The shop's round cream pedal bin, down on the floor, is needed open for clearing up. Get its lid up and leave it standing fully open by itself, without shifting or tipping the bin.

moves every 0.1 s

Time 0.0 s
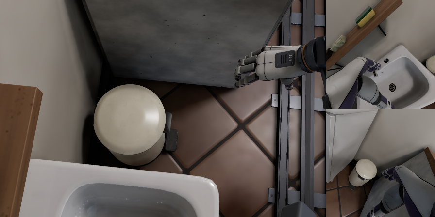C574 R558714327500600500401500510096t515488623i521606624m504606625r487607622l472604602e648715326 L505629233500600500599500490096t515512623i521394624m504394625r487393622l472396602e558626166

hold
R498504500499502501500
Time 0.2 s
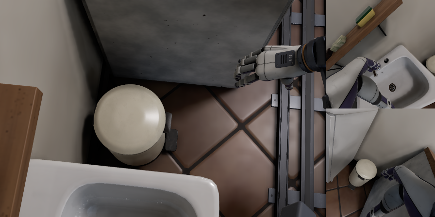C574 R558714327500600500401500510096t515488623i521606624m504606625r487607622l472604602e648715326 L505629233500600500599500490096t515512623i521394624m504394625r487393622l472396602e558626166

R496511499496504502500
R492521498493508503500
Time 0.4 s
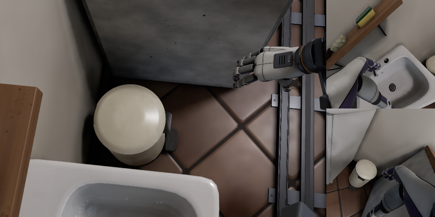C574 R557717326498600497401499514096t515488623i521606624m504606625r487607622l472604602e648716326 L505629233500600500599500490096t515512623i521394624m504394625r487393622l472396602e558626166

R488531498489512505500
R486537497488515506500
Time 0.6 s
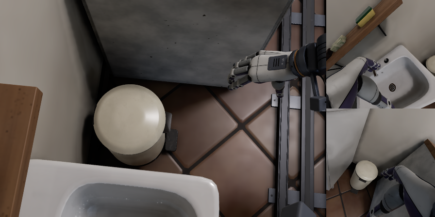C574 R554723326494599489403497523096t515488623i521606624m504606625r487607622l472604602e649720324 L505629233500600500599500490096t515512623i521394624m504394625r487393622l472396602e558626166

R486539497487515507500
R486539496487515507500
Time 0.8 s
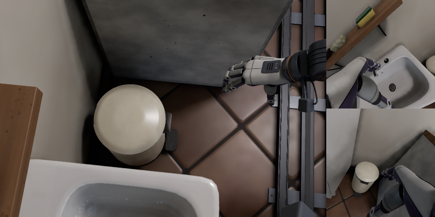C574 R551731325488598482406495533096t515488623i521606624m504606625r487607622l472604602e651724320 L505629233500600500599500490096t515512623i521394624m504394625r487393622l472396602e558626166

R486538497487515507500
R485539497487516507500e506524481
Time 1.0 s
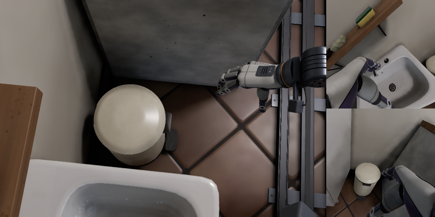C574 R548738324482595475410494543096t515488623i521606624m504606625r487607622l472604602e652730317 L505629233500600500599500490096t515512623i521394624m504394625r487393622l472396602e558626166

R485539496487516507500
R486539496487515507500
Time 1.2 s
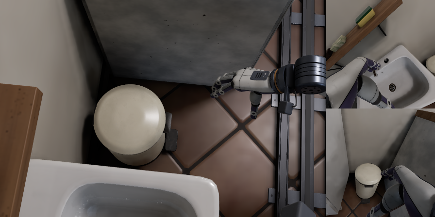C574 R546744323476592470414495551096t515488623i521606624m504606625r487607622l472604602e653734313 L505629233500600500599500490096t515512623i521394624m504394625r487393622l472396602e558626166

R486539496487515507500
R486539496487516507500
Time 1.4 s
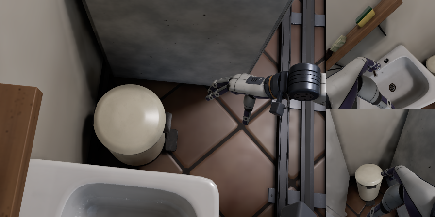C574 R542753322467587463421496562096t515488623i521606624m504606625r487607622l472604602e653740308 L505629233500600500599500490096t515512623i521394624m504394625r487393622l472396602e558626166

R486540495487516507500
R486540495487516507500
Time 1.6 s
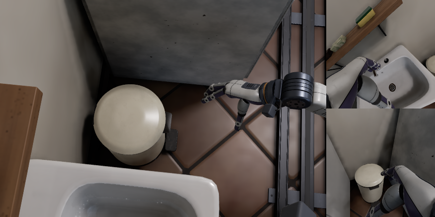C574 R539761321459582460429499570096t515488623i521606624m504606625r487607622l472604602e653746302 L505629233500600500599500490096t515512623i521394624m504394625r487393622l472396602e558626166

R486540496487515506500
R485540496487515506500
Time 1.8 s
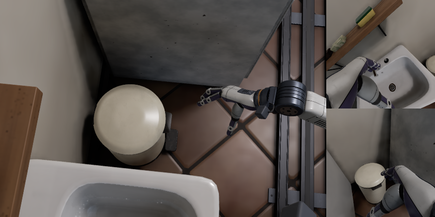C574 R536769320451576457436503577096t515488623i521606624m504606625r487607622l472604602e651752295 L505629233500600500599500490096t515512623i521394624m504394625r487393622l472396602e558626166

R486540496487515506500
R486540495487516507500
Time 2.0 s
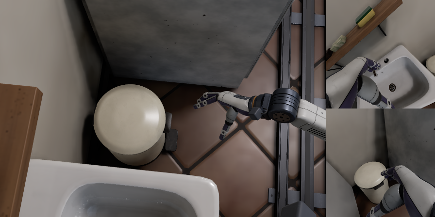C574 R532776319444570456444507583096t515488623i521606624m504606625r487607622l472604602e649756288 L505629233500600500599500490096t515512623i521394624m504394625r487393622l472396602e558626166

R486540495487516507500
R486540494487516507500
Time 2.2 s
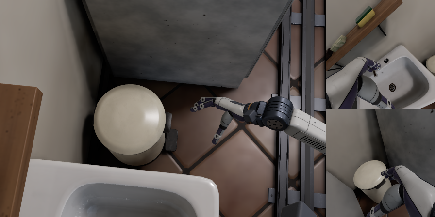C574 R529784318435563456453512587096t515488623i521606624m504606625r487607622l472604602e646761281 L505629233500600500599500490096t515512623i521394624m504394625r487393622l472396602e558626166

R486540494487516506500
R485539494487515506500e482512469
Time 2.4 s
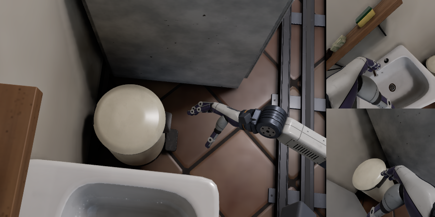C574 R526791317428556458462519590096t515488623i521606624m504606625r487607622l472604602e642764273 L505629233500600500599500490096t515512623i521394624m504394625r487393622l472396602e558626166

R485540494487515506500e486507480
R487538495488515506500e490504488
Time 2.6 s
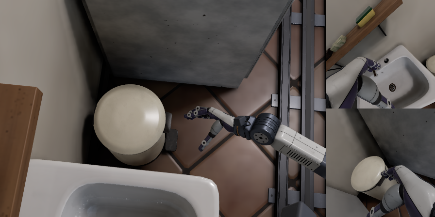C574 R523799316422549461470526592096t515488623i521606624m504606625r487607622l472604602e639766269 L505629233500600500599500490096t515512623i521394624m504394625r487393622l472396602e558626166

R488533495490513505500e490504490
R491525496492510504500e490503492
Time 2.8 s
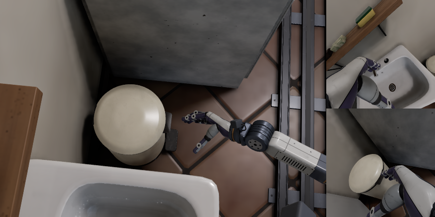C574 R520805315417544465477530592096t515488623i521606624m504606625r487607622l472604602e637767267 L505629233500600500599500490096t515512623i521394624m504394625r487393622l472396602e558626166

R493518497494507503500e492502493
R496511498496505502500e495501496
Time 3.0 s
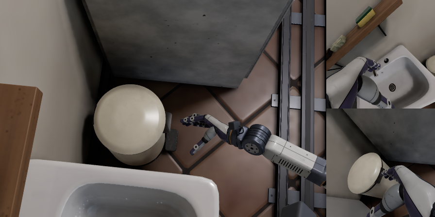C574 R519808315415541467480534592096t515488623i521606624m504606625r487607622l472604602e635767266 L505629233500600500599500490096t515512623i521394624m504394625r487393622l472396602e558626166

Re498501498
hold
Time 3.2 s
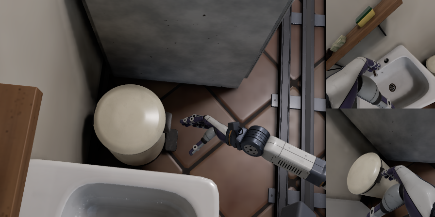C574 R519809315414540467481535592096t515488623i521606624m504606625r487607622l472604602e635767266 L505629233500600500599500490096t515512623i521394624m504394625r487393622l472396602e558626166

hold
hold
R500503500 L500503500
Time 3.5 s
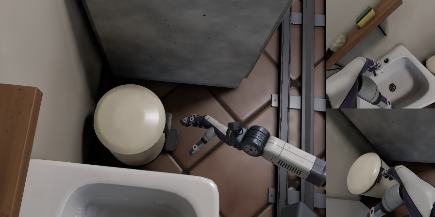C574 R519809315414540467481534592096t515488623i521606624m504606625r487607622l472604602e635767265 L505629233500600500599500490096t515512623i521394624m504394625r487393622l472396602e558626166

R500509500e500509500 L500509500e500509500
R500518500e500518500 L500518500e500518500
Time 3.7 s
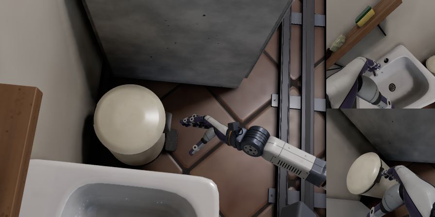C574 R519810315414540467481534592096t515488623i521606624m504606625r487607622l472604602e635768266 L506630233500600500599500490096t515512623i521394624m504394625r487393622l472396602e557627166

R500526500e500524500 L500526500e499525499
R500530500e500524501 L500529500e497525496
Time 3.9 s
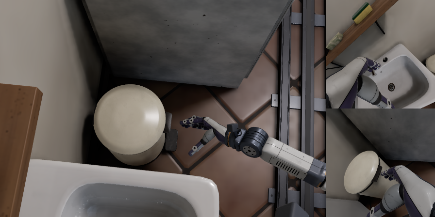C574 R519815315414540467481534592096t515488623i521606624m504606625r487607622l472604602e635773265 L506635233500600500599500490096t515512623i521394624m504394625r487393622l472396602e557632165

R500528500e500524501 L500528500e497525497
R500523500e500523500 L500524500e500524500
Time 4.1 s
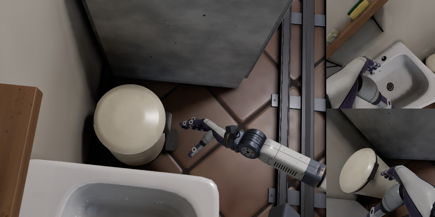C574 R519820315414540467481534592096t515488623i521606624m504606625r487607622l472604602e635778266 L505640233500600500599500490096t515512623i521394624m504394625r487393622l472396602e557637165

R500520500e500523499 L500521500e502523502
R500516500e501523498 L500515500e505520506
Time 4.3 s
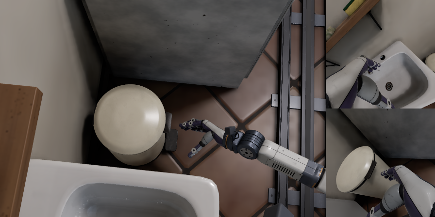C574 R519825315414540467481534592096t515488623i521606624m504606625r487607622l472604602e635782266 L505646233500600500599500490096t515512623i521394624m504394625r487393622l472396602e557641165

L500508500
hold
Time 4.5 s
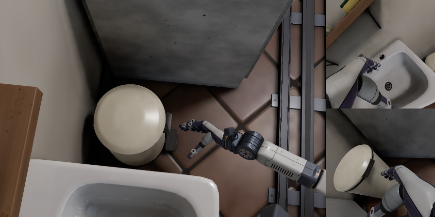C574 R519827315414540467481534592096t515488623i521606624m504606625r487607622l472604602e635786265 L505648233500600500599500490096t515512623i521394624m504394625r487393622l472396602e558644166

hold
hold
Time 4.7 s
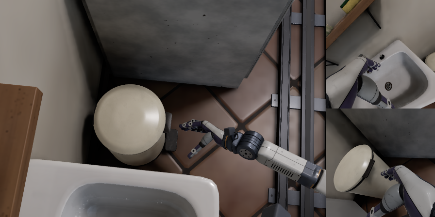C574 R519827315414540467481534592096t515488623i521606624m504606625r487607622l472604602e635786265 L506647233500600500599500490096t515512623i521394624m504394625r487393622l472396602e558644166

hold
R499500501
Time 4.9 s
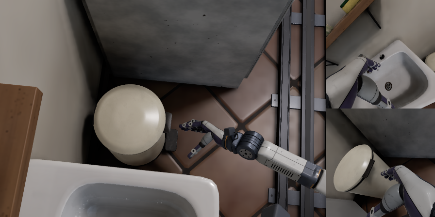C574 R519827315414540467481534592096t515488623i521606624m504606625r487607622l472604602e635785265 L505647233500600500599500490096t515512623i521394624m504394625r487393622l472396602e558644166

R492500502
R484500504
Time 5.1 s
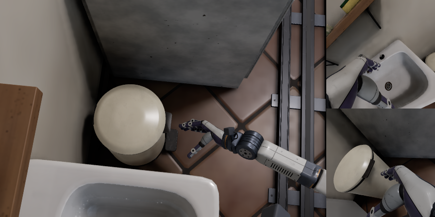C574 R519827315414540467481534592096t515488623i521606624m504606625r487607622l472604602e634786266 L505647233500600500599500490096t515512623i521394624m504394625r487393622l472396602e558644166

R478500504
R477500504
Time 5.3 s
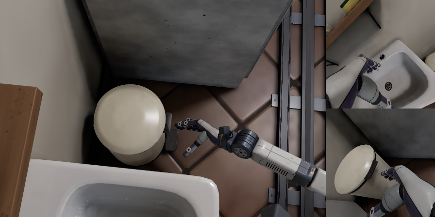C574 R514827316414540467481535592096t515488623i521606624m504606625r487607622l472604602e630786267 L505648233500600500599500490096t515512623i521394624m504394625r487393622l472396602e558644166

R481500502
R486498501
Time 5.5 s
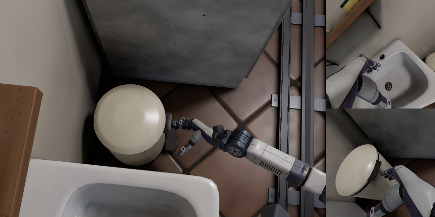C574 R511827316414540467481534592096t515488623i521606624m504606625r487607622l472604602e626786267 L505647233500600500599500490096t515512623i521394624m504394625r487393622l472396602e558644166

R493495501
R496490501e500500503
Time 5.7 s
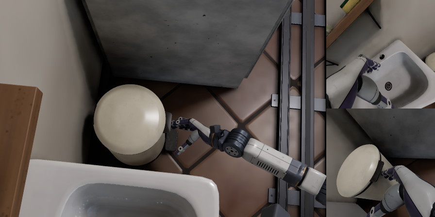C574 R508826317414540467481534592096t515488623i521606624m504606625r487607622l472604602e624786267 L505648233500600500599500490096t515512623i521394624m504394625r487393622l472396602e558644166

R499484500e505499507
R499479500e508498510
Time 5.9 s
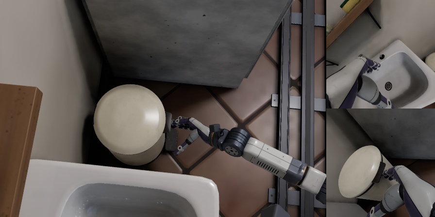C574 R508824317415540467481534592096t515488623i521606624m504606625r487607622l472604602e625786268 L505648233500600500599500490096t515512623i521394624m504394625r487393622l472396602e558644166

R497472500e506497511
R494467501
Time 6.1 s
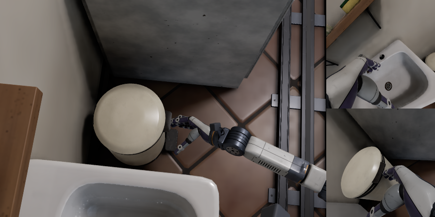C574 R507818317414540467481535592096t515488623i520606624m504606625r487607622l472604602e626785270 L505647233500600500599500490096t515512623i521394624m504394625r487393622l472396602e558644166

R490460501
R486455502
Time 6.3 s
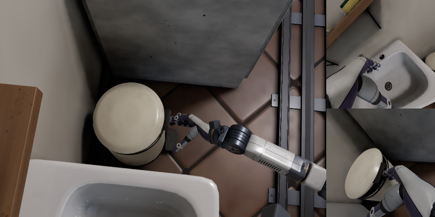C574 R506811317414540468482535592096t515488623i520606624m504606625r487607622l472604602e625785271 L505647233500600500599500490096t515512623i521394624m504394625r487393622l472396602e558644166

R481452502501499500500i502500500
R477450502
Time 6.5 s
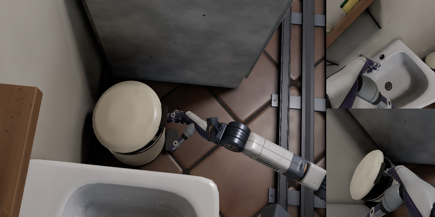C574 R504804317414540468482535592096t515488623i520606624m504606625r487607622l472604602e622785271 L505647233500600500599500490096t515512623i521394624m504394625r487393622l472396602e558644166

R472450503
R468451504e463491514
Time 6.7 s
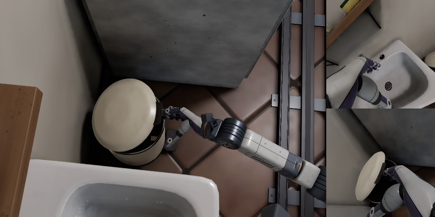C574 R498792318415541468481534592096t515488623i521606624m504606625r487607622l472604602e616784273 L505647233500600500599500490096t515512623i521394624m504394625r487393622l472396602e558644166

R464454504e459488515
R461458504e457485514
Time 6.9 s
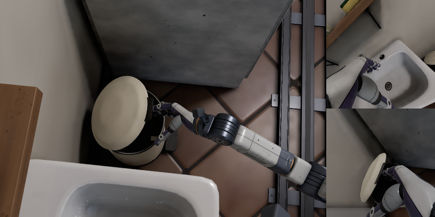C574 R491783319415541467481534592096t515488623i521606624m504606625r487607622l472604602e608782276 L505648233500600500599500490096t515512623i521394624m504394625r487393622l472396602e558644166

R458462504e454482512
R456466505e453479510
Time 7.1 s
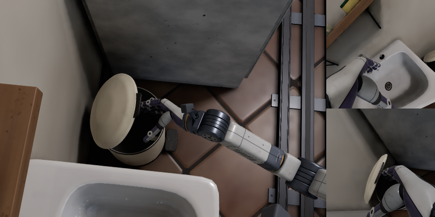C574 R483775320415541467481534592096t515488623i521606624m504606625r487607622l472604602e599778279 L505647233500600500599500490096t515512623i521394624m504394625r487393622l472396602e558644166

R453470505e453476508
R453474505e454473507
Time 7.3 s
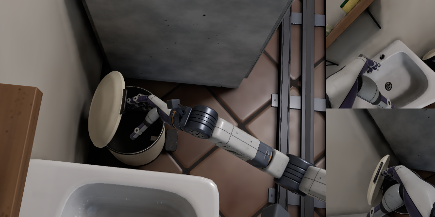C574 R476771320415541467481534592096t515488623i521606624m504606625r487607622l472604602e589774280 L505647233500600500599500490096t515512623i521394624m504394625r487393622l472396602e558644166

R453479505
R454483505
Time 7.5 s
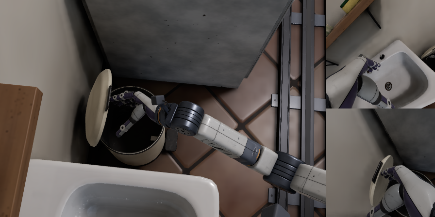C574 R464765322415541467481534592096t515488623i521606624m504606625r487607622l472604602e581768281 L505647233500600500599500490096t515512623i521394624m504394625r487393622l472396602e558644166

R458488504
R463492504
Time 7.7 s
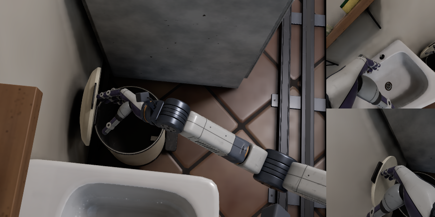C574 R456762323415541467481534592096t515488623i522606624m504606625r487607622l472604602e573762282 L505647233500600500599500490096t515512623i521394624m504394625r487393622l472396602e558644166

R468495503
R472497503
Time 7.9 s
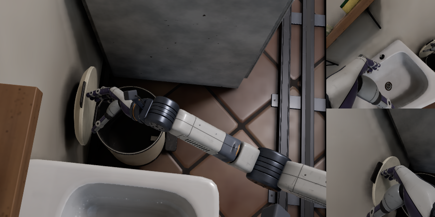C574 R451761323415541467480534592096t515488623i522606624m504606625r487607622l472604602e568756282 L505647233500600500599500490096t515512623i521394624m504394625r487393622l472396602e558644166

R478499502
R483500502i499500500
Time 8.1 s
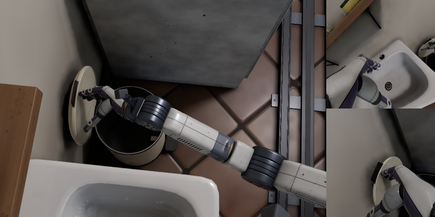C574 R445761324415541467481534592096t515488623i522606624m504606625r487607622l472604602e564752282 L505647233500600500599500490096t515512623i521394624m504394625r487393622l472396602e558644166

R489501501
R493500501
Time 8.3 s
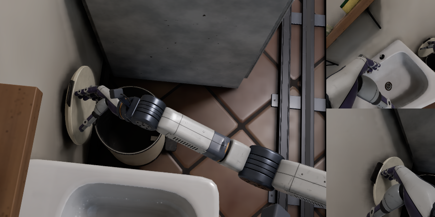C574 R442761324415541467481534592096t515488623i521606624m504606625r487607622l472604602e562749282 L505647233500600500599500490096t515512623i521394624m504394625r487393622l472396602e558644166

hold
hold
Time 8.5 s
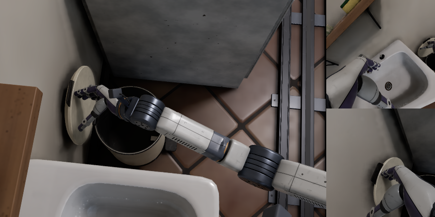C574 R442760325415541468481534592096t515488623i520605624m504606625r487607622l472604602e561749282 L506647233500600500599500490096t515512623i521394624m504394625r487393622l472396602e558644166

Ri502501500
hold
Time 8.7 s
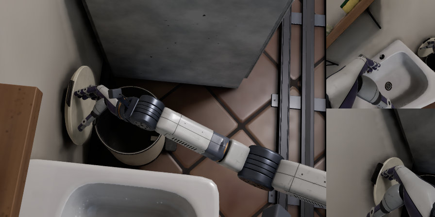C574 R441760325414541468482534592096t515488623i520605624m504606625r487607622l472604602e561749282 L506647233500600500599500490096t515512623i521394624m504394625r487393622l472396602e558644166

Ri502502500
R504500499i503502499
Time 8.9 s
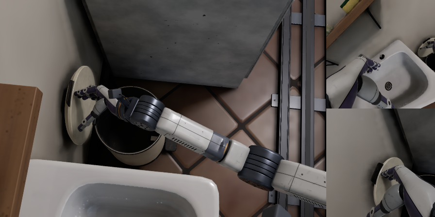C574 R441760324414541468482534592096t515488623i520605625m504606625r487607622l472604602e561749282 L506647233500600500599500490096t515512623i521394624m504394625r487393622l472396602e558644166

R515498498
R532495496i501502499
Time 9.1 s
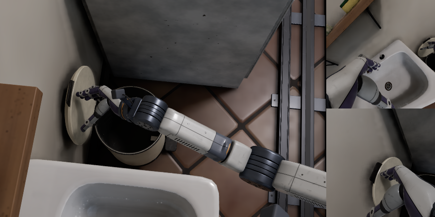C574 R445760324415541468481534592096t515488623i522603625m504606625r487607622l472604602e563751282 L505648233500600500599500490096t515512623i521394624m504394625r487393622l472396602e558644166

R547492495i499503499e536537502
R555491494e541537503
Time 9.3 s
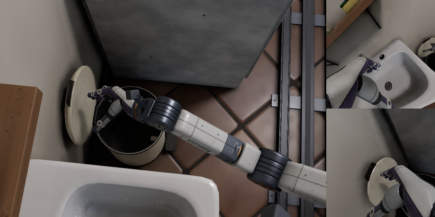C574 R455758323415541468481534592096t515488623i521604625m504606625r487607622l472604602e569758282 L505647233500600500599500490096t515512623i521394624m504394625r487393622l472396602e558644166

R557491494e542534503
R558490493e542530502
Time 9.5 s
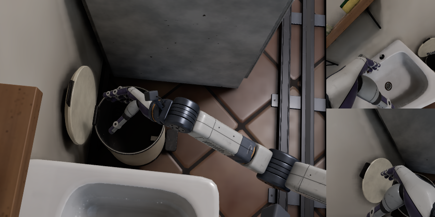C574 R463757322415541468481534592096t515488623i521606624m504606625r487607622l472604602e577765282 L505648233500600500599500490096t515512623i521394624m504394625r487393622l472396602e558644166

R559490494e541526502
R559490493e541522502
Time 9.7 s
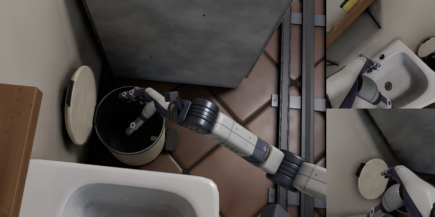C574 R477754320414541468481534592096t515488623i521606624m504606625r487607622l472604602e585770282 L505648233500600500599500490096t515512623i521394624m504394625r487393622l472396602e558644166

R558490493e540519502
R553491494e537515502
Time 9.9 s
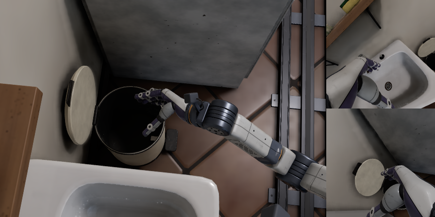C574 R489752319414541468481534592096t515488623i521606624m504606625r487607622l472604602e593774283 L505648233500600500599500490096t515512623i521394624m504394625r487393622l472396602e558644166

R543492496
R528495497
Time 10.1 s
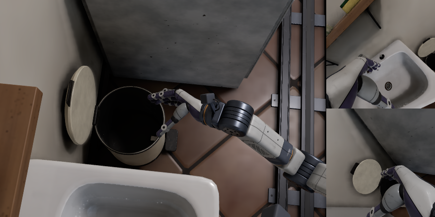C574 R495751318414541468481534592096t515488623i521606624m504606625r487607622l472604602e599777283 L506647233500600500599500490096t515512623i521394624m504394625r487393622l472396602e558644166

R513498499
R504500500
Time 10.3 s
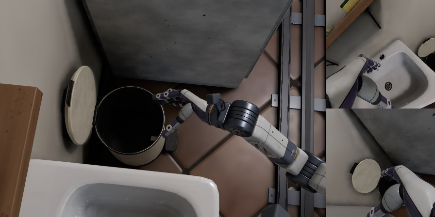C574 R498751318415541467481534592096t515488623i521606624m504606625r487607622l472604602e602777283 L505648233500600500599500490096t515512623i521394624m504394625r487393622l472396602e558644166

hold
hold
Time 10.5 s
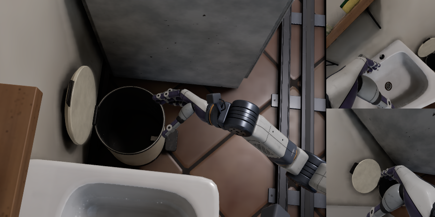C574 R498751318415541467481534592096t515488623i521606624m504606625r487607622l472604602e602777283 L505648233500600500599500490096t515512623i521394624m504394625r487393622l472396602e558644166

hold
hold
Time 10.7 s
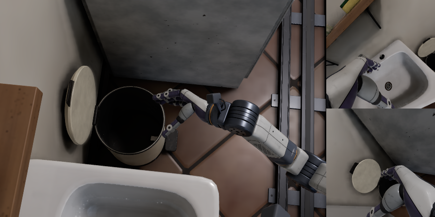C574 R498751318415541467481534592096t515488623i521606624m504606625r487607622l472604602e602777283 L505648233500600500599500490096t515512623i521394624m504394625r487393622l472396602e558644166

hold
hold
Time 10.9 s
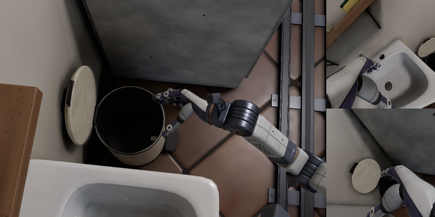C574 R498751318415541467481534592096t515488623i521606624m504606625r487607622l472604602e602777283 L505648233500600500599500490096t515512623i521394624m504394625r487393622l472396602e558644166

hold
hold
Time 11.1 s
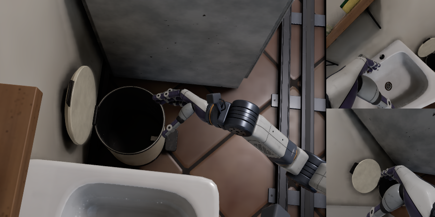C574 R498751318415541467481534592096t515488623i521606624m504606625r487607622l472604602e602777283 L505648233500600500599500490096t515512623i521394624m504394625r487393622l472396602e558644166

done
